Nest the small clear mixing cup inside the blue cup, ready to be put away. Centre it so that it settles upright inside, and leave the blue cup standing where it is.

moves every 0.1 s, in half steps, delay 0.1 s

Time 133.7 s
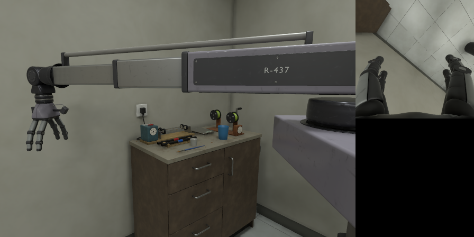C510 R376558449500600500488500401126t518426647i518574647m482574647r482426647e399496439

hold
R509500507500502500500t500506500i500494500m500494500r500506500
R522500520500504500500t500512500i500489500m500489500r500511500
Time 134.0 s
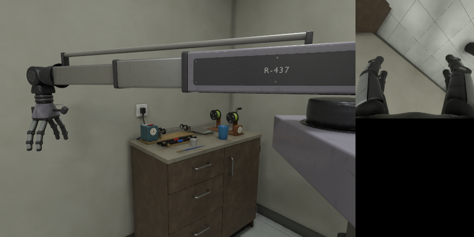C510 R377558450500600500488500401126t518427647i518572647m482572647r482428647e400496440

R543500539500508500500t500511500i500489500m500489500r500511500
R562500554500510500500t500509499i500489499m500489499r500510499
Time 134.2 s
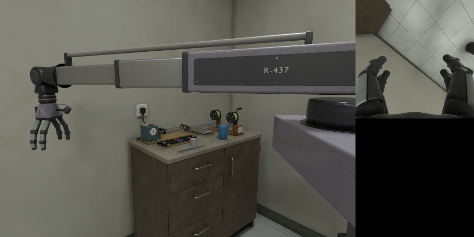C510 R382558455500600500484500401108t518438647i518562647m482562647r482438647e403496443

R576500565500512500500t500506500i500489500m500489500r500511500
R583500573500514500500t500505500i500489500m500489500r500511500
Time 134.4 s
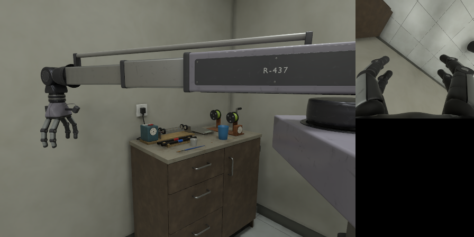C510 R388558460500600500481500402100t518441647i518557647m482557647r482442647e411496448

R586500575500516500500t500505500i500495500m500495500r500505500
R587500576500516500500t500507500i500496500m500496500r500504500
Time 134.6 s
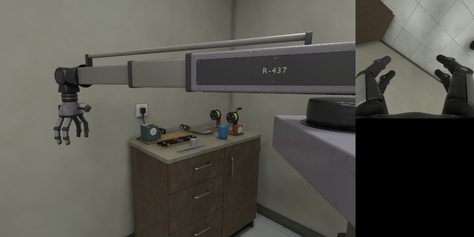C510 R397558468500600500476500403092t518444647i518552647m482552647r482448647e419496455

R587500576500514500500t500500501i500494500m500494500r500506500
R587500576501514498500t500512501i500475498m500475498r500525498
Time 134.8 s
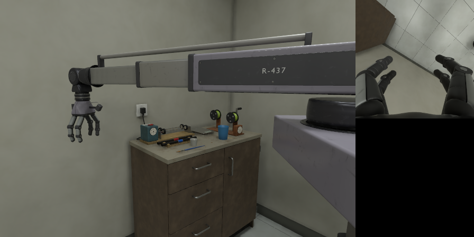C510 R406558475499600500471499404087t518447647i518550647m482550647r482449647e427496462

R588500579501516498500t500501500i500499500m500499500r500501500
R586500575500516500500t500508499i500494500m500494500r500506500
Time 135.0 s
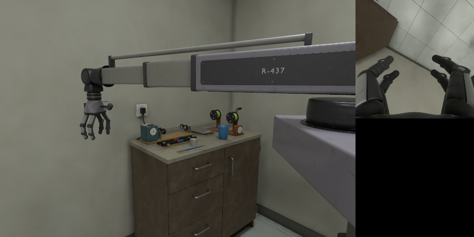C510 R415558484500600500465500406068t518453648i518537646m482537646r482462646e435496469

R584500574500514500500t500497499i500513500m500513500r500488500
R584500574501514498500
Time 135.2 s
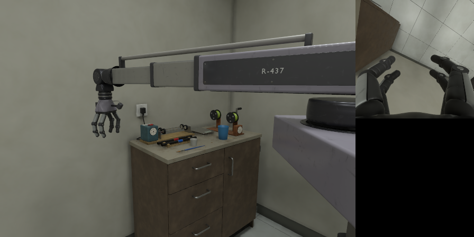C510 R424558491499600500460499408073t518453647i518542647m482542647r482458647e444496476

R584500574501514498500t500497500
R587500576500516500500
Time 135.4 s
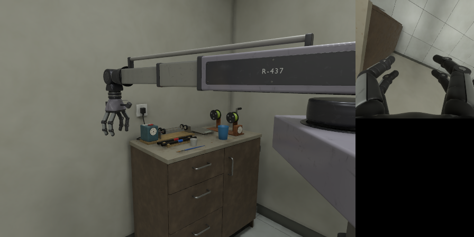C510 R435558501500600500455500411083t518450647i518549646m482549646r482451646e451496482

R589500578500516500500i500501500m500501500
R587500576501514498500r500499500
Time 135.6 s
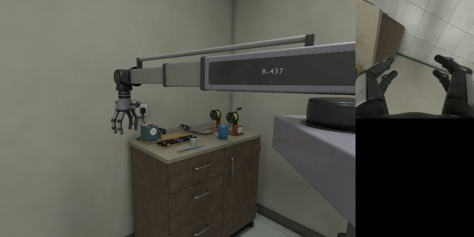C510 R442558507499600500451499413084t518450647i518550646m482550646r482451646e459496489

R587500576501514498500
R586500575500514500500
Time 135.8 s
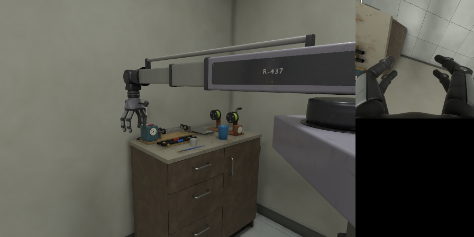C510 R453558517500600500445500416084t518450647i518550646m482550646r482451646e467496496

R586500578500516500500
R583500576501516498500
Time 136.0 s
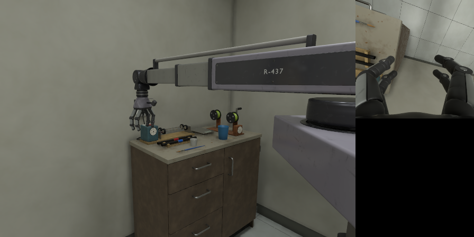C510 R462558525500600500441499419084t518450647i518550646m482550646r482450646e475496503

R584500574501514498500
R587500576500514500500
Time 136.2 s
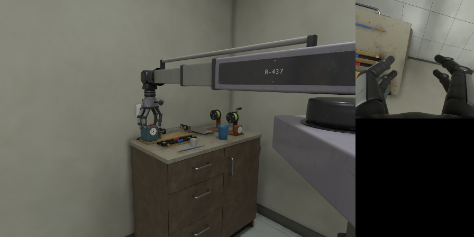C510 R470558532500600500437500422084t518450647i518550646m482550646r482450646e482496510

R587500576500514500500
R587500576501516498500
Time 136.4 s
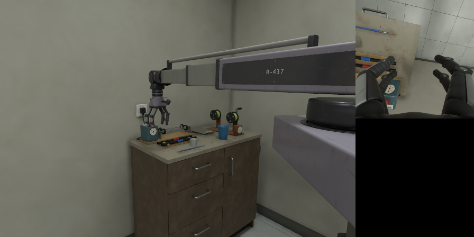C510 R478558538500600500434499425084t518450647i518550646m482550646r482450646e491496517

R586500575501516498500
R589500578500516500500
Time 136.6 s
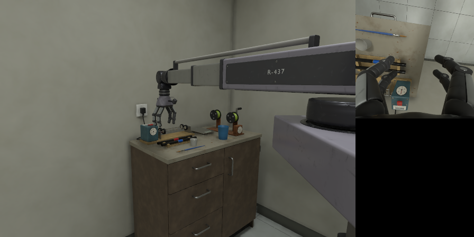C510 R486558546500600500429500429084t518450647i518550646m482550646r482450646e498496524

R586500575500514500500
R587500576501514498500
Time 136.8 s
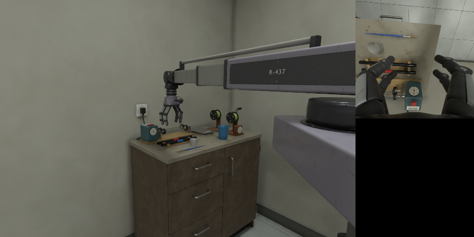C510 R495558554500600500426499433084t518450647i518550646m482550646r482450646e506496531

R587500576501514498500
R586500578500516500500
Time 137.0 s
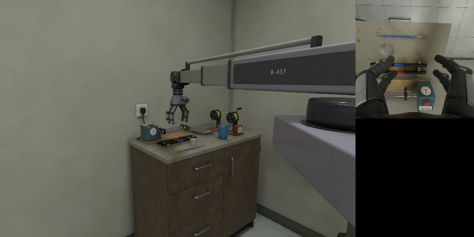C510 R504558562500600500423500437084t518450647i518550646m482550646r482450646e514496539

R578500569500514500500
R567500558500512500500
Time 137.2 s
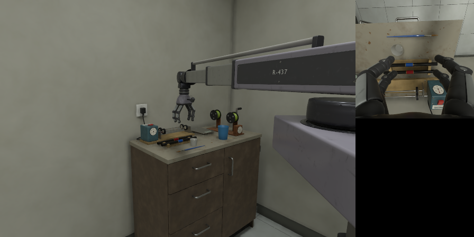C510 R513558569500600500419499441084t518450647i518550646m482550646r482450646e521496546

R551500542501508498500
R534500532501506498500
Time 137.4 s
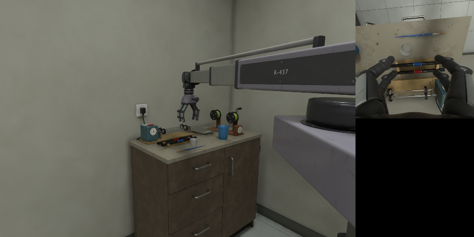C510 R519558575500600500417500444084t518450647i518550646m482550646r482450646e526496550

R518500516
R506500505
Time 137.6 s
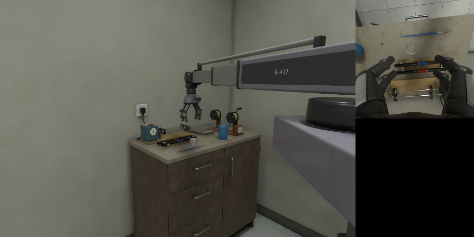C510 R521558576500600500417500445084t518450647i518550646m482550646r482450646e528496552

hold
R500500500
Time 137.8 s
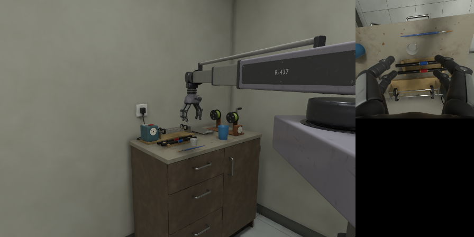C510 R521558576500600500417500445084t518450647i518550646m482550646r482450646e528496552

hold
R500504500
R500516500e500516500
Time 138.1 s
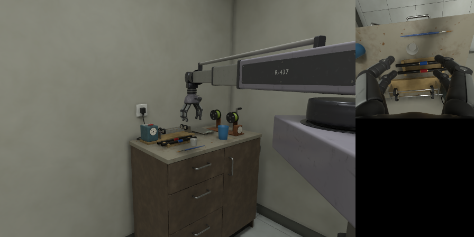C510 R521558576500600500417500445084t518450647i518550646m482550646r482450646e528496552

R500532500e500532500
R500548500e500542500
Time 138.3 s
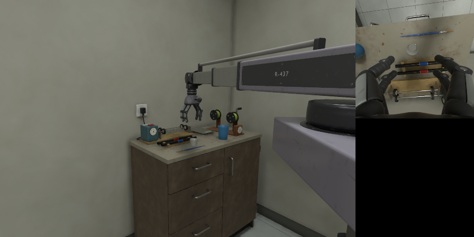C510 R521561576500600500417500445084t518450647i518550646m482550646r482450646e528499552

R500560500e500546500
R500560500e500548500
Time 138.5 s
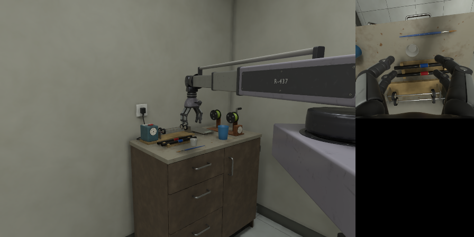C510 R521567576500600500417500445084t518450647i518550646m482550646r482450646e528504552

R500562500e500548500
R500560500e500548500
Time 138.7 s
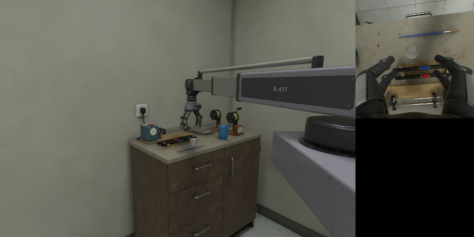C510 R521571576500600500417500445084t518450647i518550646m482550646r482450646e528509552

R500560500e500546500
R500560500e500546500
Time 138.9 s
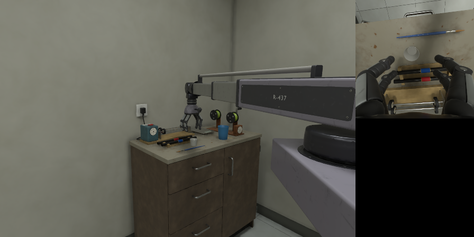C510 R521576576500600500417500445084t518450647i518550646m482550646r482450646e528514552

R500554500e500548500
R500542500e500542500
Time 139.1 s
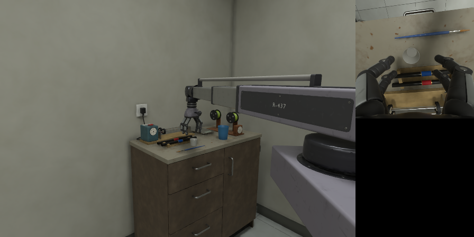C510 R521581576500600500417500445084t518450647i518550646m482550646r482450646e528519552

hold
hold
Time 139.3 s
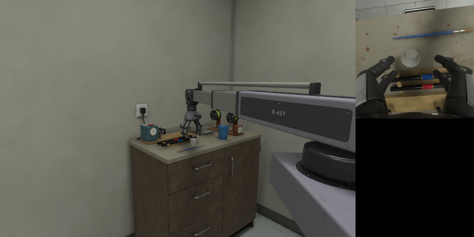C510 R521584576500600500417500445084t518450647i518550646m482550646r482450646e528522552

hold
hold
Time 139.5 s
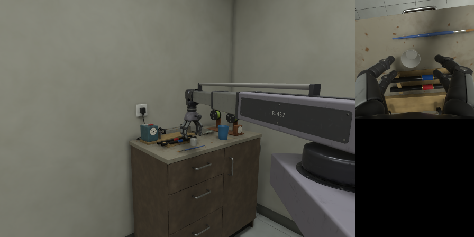C510 R521584576500600500417500445084t518450647i518550646m482550646r482450646e528522552

hold
R504500501500502500500t500506500i500494500m500494500r500506500
R512500501t500511500i500488500m500488500r500512500
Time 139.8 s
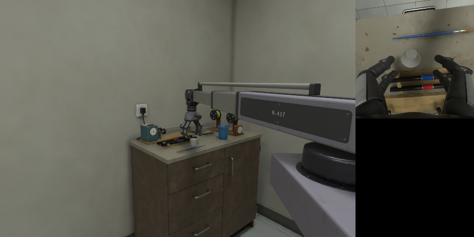C510 R521584576500600500417500445084t518450647i518550646m482550646r482450646e528522552

R514500501t500511500i500488500m500488500r500512500
R513500500t500508500i500495500m500495500r500505500
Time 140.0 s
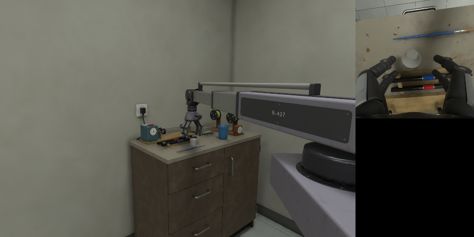C510 R522584576500600500416500445069t518457647i518543646m482543646r482458646e529522552

R507500501500502500500t500503500i500495500m500495500r500505500
Rt500502500i500495500m500495500r500505500
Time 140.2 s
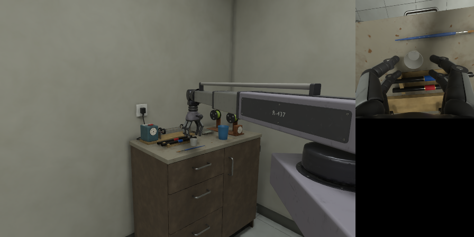C510 R523584576500600500416500445061t518462647i518539646m482539646r482461646e530522552

Rt500510498i500482497m500482497r500518497
Rt500503500i500497500m500497500r500503500
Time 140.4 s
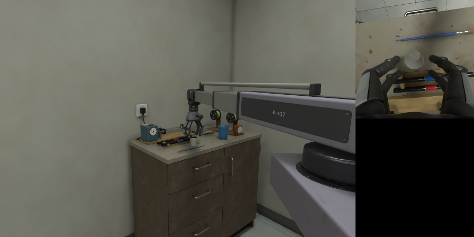C510 R524584576500600500416500446057t518463647i518536646m482536646r482464646e530522552

R500502500t500499500i500503501m500503501r500497501
R500510500t500496501e502510501
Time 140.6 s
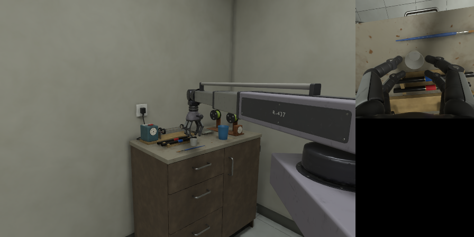C510 R524584576500600500416500446049t518466647i518531646m482531646r482469646e530522552

R500526500e502526501
R500538500r500498500e502538501
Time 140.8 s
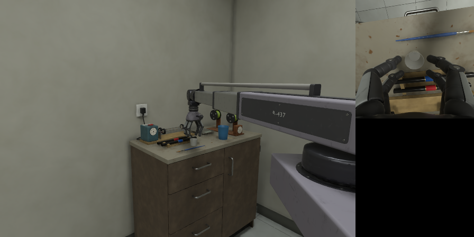C510 R524586576500600500416500446055t518464647i518536647m482536647r482465647e530524552

R500536500e500536500
R500524500e500524500
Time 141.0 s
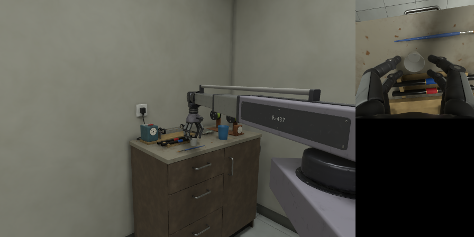C510 R524589576500600500416500446055t518464647i518536647m482536647r482464647e530528552

R500508500
hold
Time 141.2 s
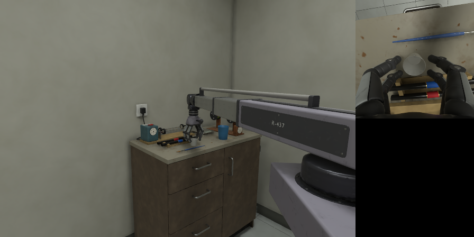C510 R524591576500600500416500446055t518464647i518536647m482536647r482464647e530530552

hold
hold
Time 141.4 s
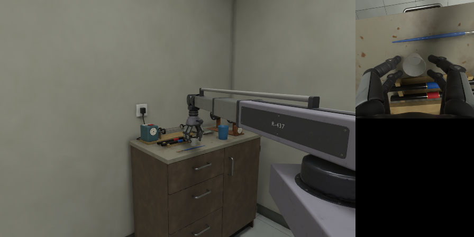C510 R524591576500600500416500446055t518464647i518536647m482536647r482464647e530529552

Rt500501500i500499500m500499500r500501500
Rt500507500i500493500m500493500r500507500
Rt500512500i500488500m500488500r500512500
Rt500506500i500495500m500495500r500505500
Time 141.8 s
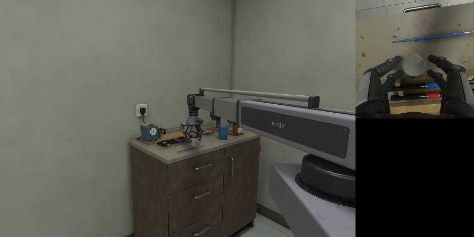C510 R524591576500600500416500446049t518468647i518533647m482533647r482467647e530529552

Rt500503499i500495499m500495499r500505499
Rt500503500i500497500m500497500r500503500
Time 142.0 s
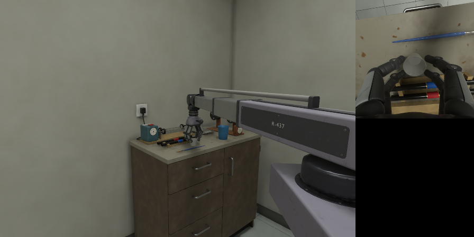C510 R524591576500600500416500446038t518473647i518528647m482528647r482472647e530529552

Rt500504499i500496499m500496499r500504499
Ri500496499m500496499
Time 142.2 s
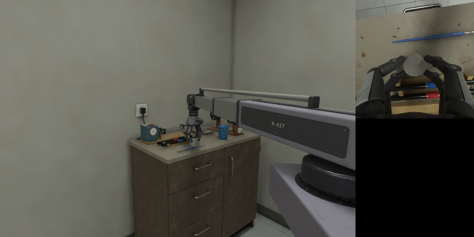C510 R524591576500600500416500446036t518474647i518527647m482526647r482474647e530529552

Rt500503499i500495499m500496499r500503499
hold
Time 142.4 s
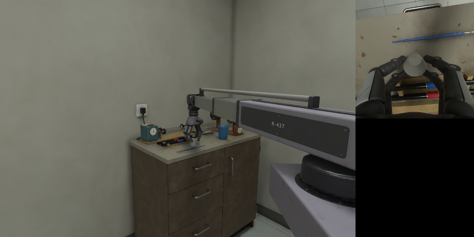C510 R524591576500600500416500446034t518475646i518526647m482524646r482475646e530529552

Rm500498500
hold
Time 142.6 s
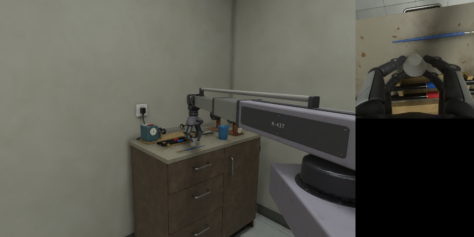C510 R524591576500600500416500446034t518475646i518525647m482524646r482476646e530529552

hold
hold
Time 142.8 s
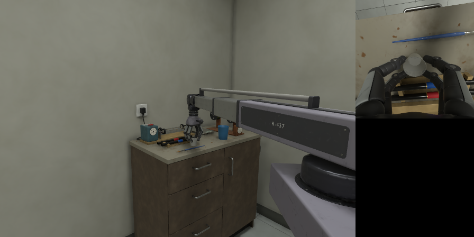C510 R524591576500600500416500446034t518475646i518525647m482524646r482476646e530529552

R500490500e502492501
R500476500e502476501
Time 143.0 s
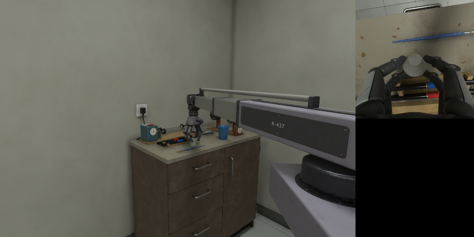C510 R524590576500600500416500446034t518475646i518525647m482524646r482476646e530529552

R500460500e502462501
R500448500e500454500
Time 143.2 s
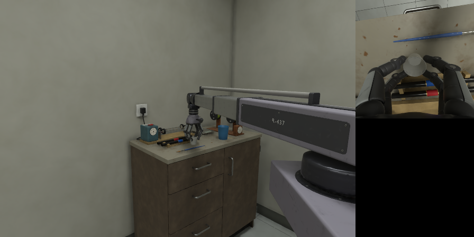C510 R524587576500600500416500446034t518475646i518525647m482524646r482476646e530525552

R500438500e500454500
R500438500e500452500
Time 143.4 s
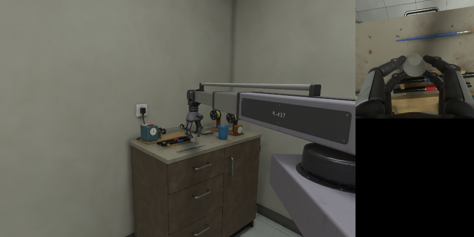C510 R524582576500600500416500446034t518475646i518525647m482524646r482476646e530520552

R500440500e500452500
R500440500e500454500
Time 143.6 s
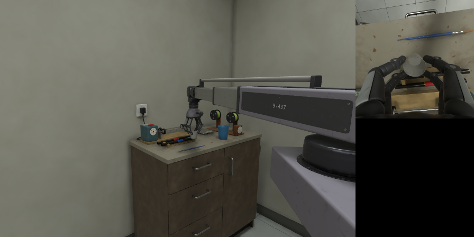C510 R524577576500600500416500446034t518475646i518525647m482524646r482476646e530515552

R500440500e500452500
R500440500e500454500
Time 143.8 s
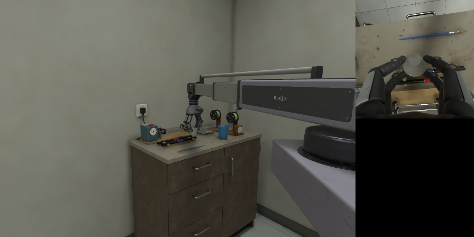C510 R524570576500600500416500446034t518475646i518525647m482524646r482476646e530510552

R500444500e500452500
R500454500e500454500
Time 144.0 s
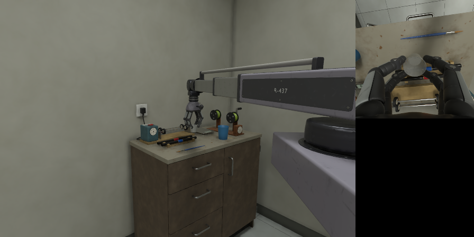C510 R524567576500600500416500446034t518475646i518525647m482524646r482476646e530505552

R500472500e500472500
hold
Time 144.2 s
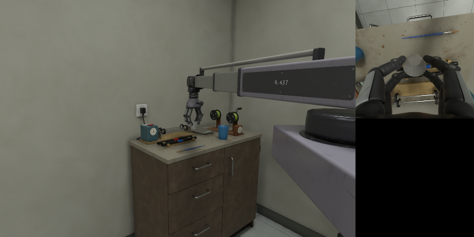C510 R524563576500600500416500446034t518475646i518525647m482524646r482476646e530501552

hold
R514502508
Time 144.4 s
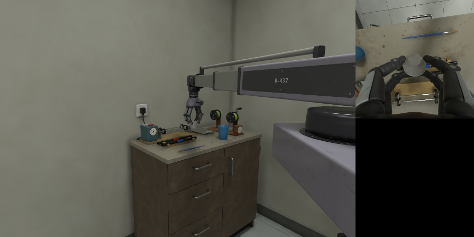C510 R524563577500600500416500446034t518475646i518525647m482524646r482476646e530502552

R530500521500504500500
R553500536500506500500
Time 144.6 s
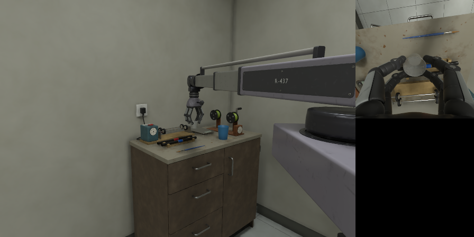C510 R526563578500600500415500447034t518475646i518525647m482524646r482476646e533502554

R568500549500508500500
R579500555500510500500
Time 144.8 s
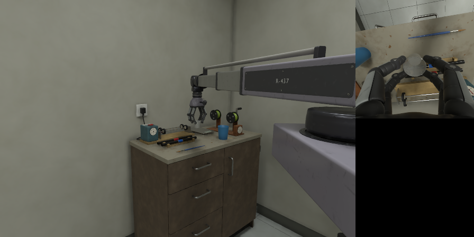C510 R533563583500600500414500449034t518475646i518525647m482524646r482476646e539502559

R585500557500512500500
R587500558500512500500
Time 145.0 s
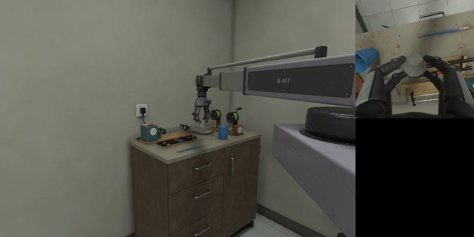C510 R542563589500600500412500453034t518475646i518525647m482524646r482476646e546502564

R587500561500512500500
R587500561500512500500
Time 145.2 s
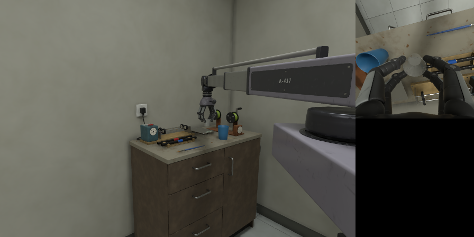C510 R551563595500600500410500456034t518475646i518525647m482524646r482476646e554502570

R587500561501510498500
R585500557501510498500
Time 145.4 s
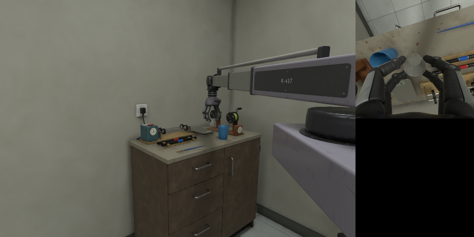C510 R560563601500600500408500460034t518475646i518525647m482524646r482476646e562502577

R584500556500510500500
R573500550500510500500
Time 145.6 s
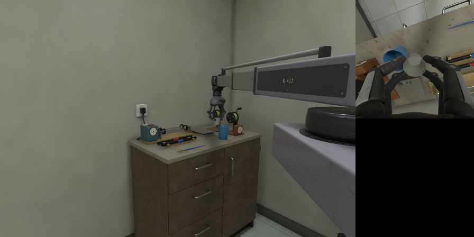C510 R568563607500600500407500463034t518475646i518525647m482524646r482476646e570502582

R562500544500508500500
R543500529501506498500
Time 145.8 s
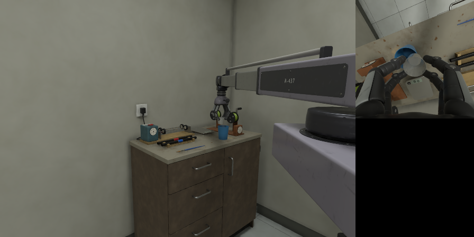C510 R576563612500600500406500467034t518475646i518525647m482524646r482476646e576502587

R529500518
R513500510
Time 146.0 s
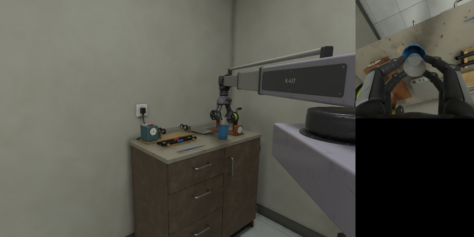C510 R579563614500600500405500468034t518475646i518525647m482524646r482476646e579502589

hold
R500500500
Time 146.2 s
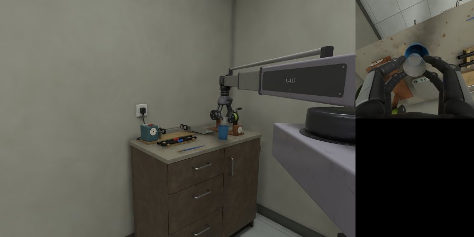C510 R579563614500600500405500468034t518475646i518525647m482524646r482476646e579502589

hold
hold
R494500498
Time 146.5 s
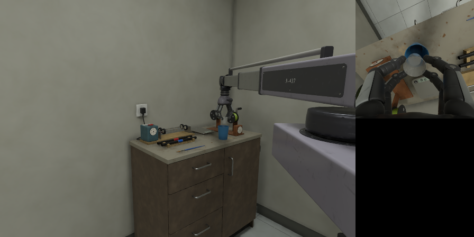C510 R579563614500600500405501468034t518475646i518525647m482524646r482476646e579502589

R489500494
R491500495
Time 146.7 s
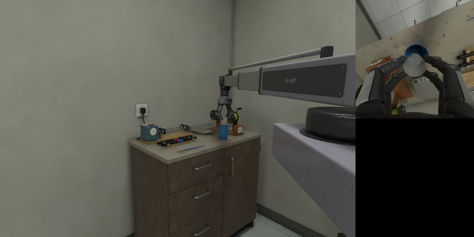C510 R578563613501600500405501468034t518475646i518525647m482524646r482476646e578502589

hold
hold
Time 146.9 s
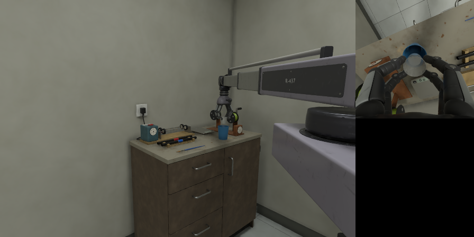C510 R577563614501600500405501468034t518475646i518525647m482524646r482476646e578502588

hold
R500510500e502510501
R500526500e502526501
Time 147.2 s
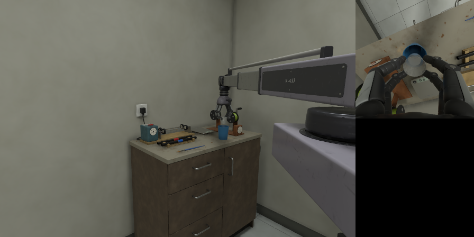C510 R577564614501600500405501468034t518475646i518525647m482524646r482476646e578502588

R500544500e502540501
R500550500e502546501
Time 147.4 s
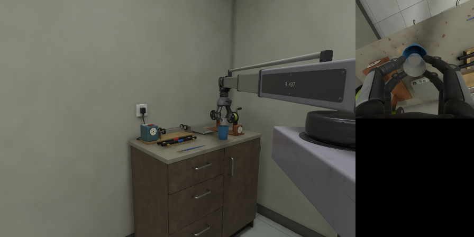C510 R577568614500600500405500468034t518475646i518525647m482524646r482476646e578506588

R500544500e502544501
R500530500e502530501
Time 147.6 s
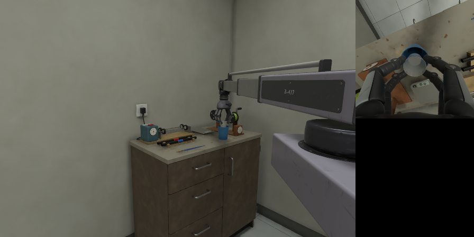C510 R577573614500600500405500468034t518475646i518525647m482524646r482476646e578511588

hold
hold
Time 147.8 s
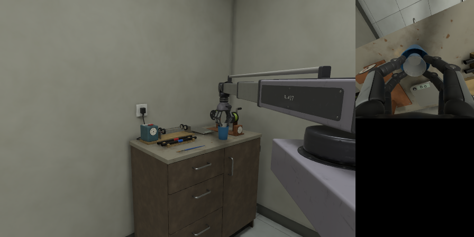C510 R577574614500600500405500468034t518475646i518525647m482524646r482476646e578513588

hold
hold
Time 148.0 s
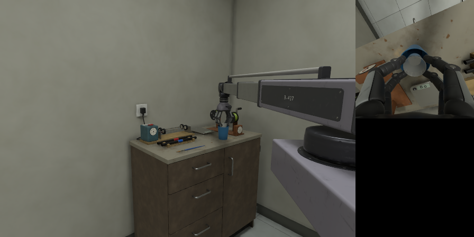C510 R577574614500600500405500468034t518475646i518525647m482524646r482476646e578512588

hold
Rt500502500i500498500m500499500r500501500
Rt500501500i500499500m500499500r500501500
Rt500499500i500501500m500501500r500499500
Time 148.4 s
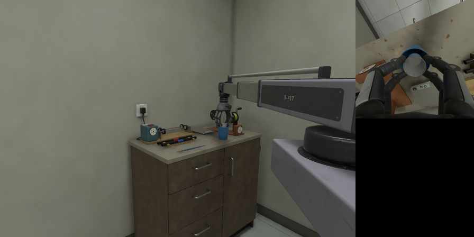C510 R577574614500600500405500468035t518475647i518526647m482524647r482476646e578512588

Rt500498500i500502500m500502500r500498500
Rt500497500i500502500m500503500r500497500
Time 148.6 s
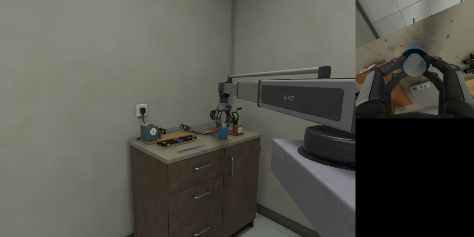C510 R577574614500600500405500468037t518473647i518527647m482526647r482474646e578512588

Rt500497500i500503500m500503500r500496500
Rt500492500i500508500m500509500r500492500
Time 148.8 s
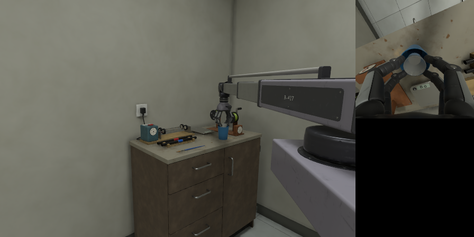C510 R577574614500600500405500468040t518472647i518528647m482527647r482473646e578512588

Rt500488500i500512500m500513500r500487501
Rt500484500i500516500m500517500r500483501
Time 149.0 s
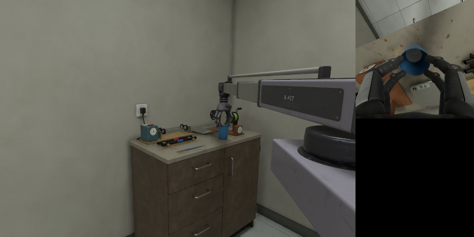C510 R577574614500600500405500468051t518466647i518534647m482533647r482467646e578512588

Rt500482500i500518500m500519500r500481500
Rt500482500i500519500m500519500r500481500
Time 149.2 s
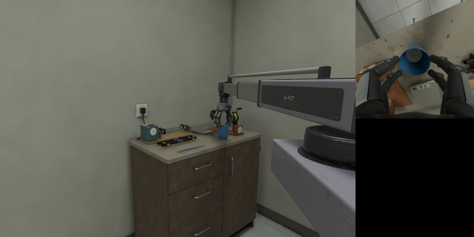C510 R577574614500600500405500468078t518452647i518547647m482547647r482453647e578512588

Rt500482499i500519499m500519499r500481499
Rt500483500i500519499m500519499r500481499
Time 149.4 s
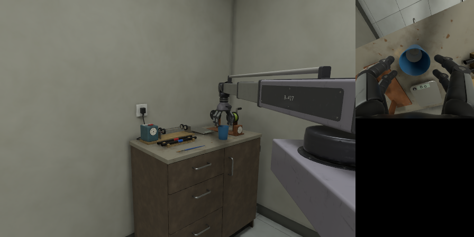C510 R577574614500600500405500468101t518441647i518558647m482558647r482442647e578512588

Rt500483500i500519499m500519499r500481499
Rt500490501m500513500
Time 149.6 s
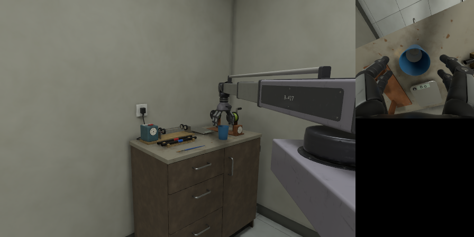C510 R577574614500600500405500468119t518432647i518567647m482567646r482433647e578512588

Rt500493500
hold
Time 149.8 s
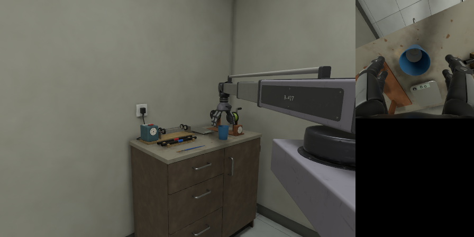C510 R577574614500600500405500468126t518427647i518574646m482574646r482426646e578512588

Rt500499499
hold
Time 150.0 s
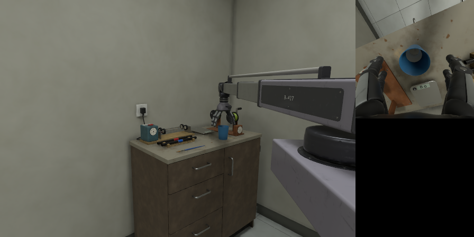C510 R577574614500600500405500468126t518426647i518574646m482574647r482426646e578512588

hold
hold
hold
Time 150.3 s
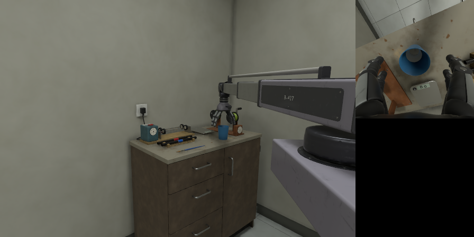C510 R577574614500600500405500468126t518426646i518574646m482574647r482426646e578512588

R500496500
R500486500e502486501
R500470500e502470501
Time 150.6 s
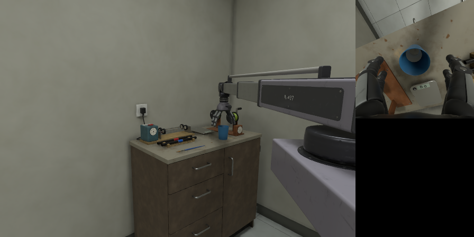C510 R577573614500600500405501468126t518426646i518574646m482574647r482426646e578511588

R500454500e502458501
R500442500e502452501
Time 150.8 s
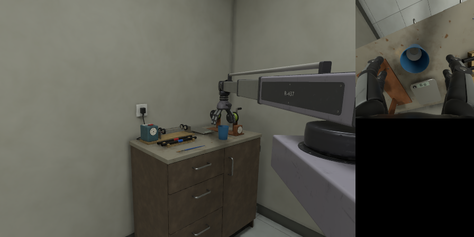C510 R577569614500600500405500468126t518426646i518574646m482574647r482426646e578507588

R500440500e502452501
R500440500e502452501
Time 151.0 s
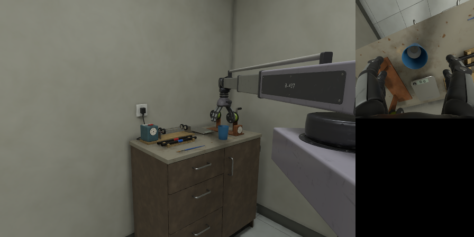C510 R577563614500600500405500468126t518426646i518574646m482574647r482426646e578502588

R500442500e502454501
R500442500e502454501
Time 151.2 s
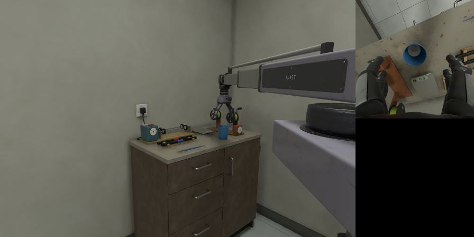C510 R577559614500600500405501468126t518426646i518574646m482574647r482426646e578497588

R500448500e502454501
R500462500e502462501
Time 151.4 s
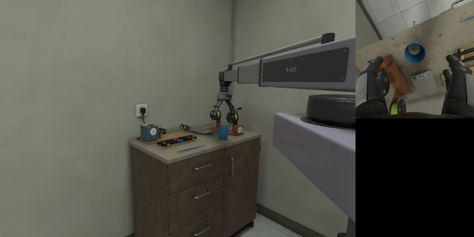C510 R578554614500600500405500468126t518426646i518574646m482574647r482426646e578492588

hold
hold
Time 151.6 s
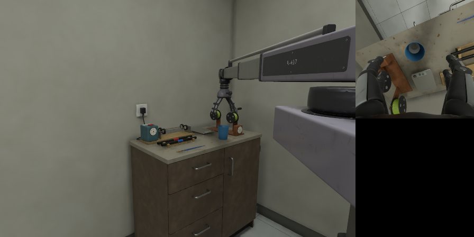C510 R578551613500600500405500468126t518426646i518574646m482574647r482426646e578490588

hold
hold
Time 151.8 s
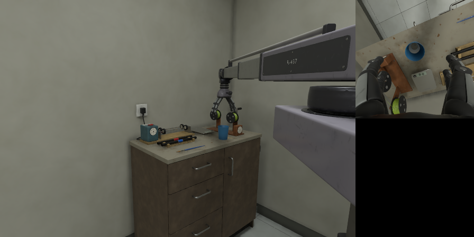C510 R578551614500600500405500468126t518426646i518574646m482574647r482426646e578490588

hold
hold
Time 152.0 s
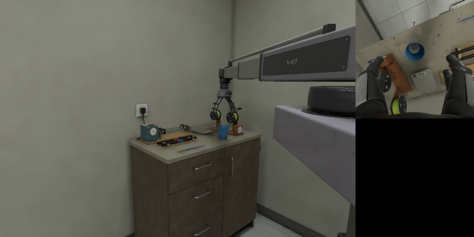C510 R578551614500600500405500468126t518426646i518574646m482574647r482426646e578490588

hold
hold
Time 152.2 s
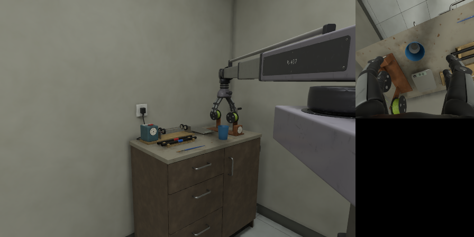C510 R578551614500600500405500468126t518426646i518574646m482574647r482426646e578490588

hold
hold
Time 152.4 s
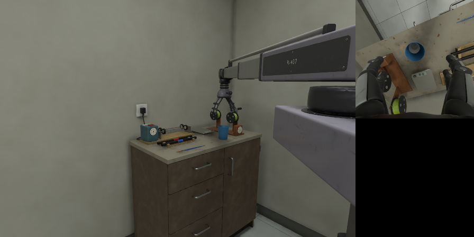C510 R578551614500600500405500468126t518426646i518574646m482574647r482426646e578490588

hold
hold
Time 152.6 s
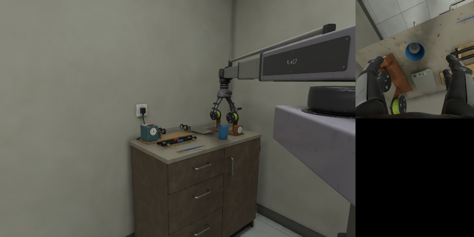C510 R578551614500600500405500468126t518426646i518574646m482574647r482426646e578490588

done
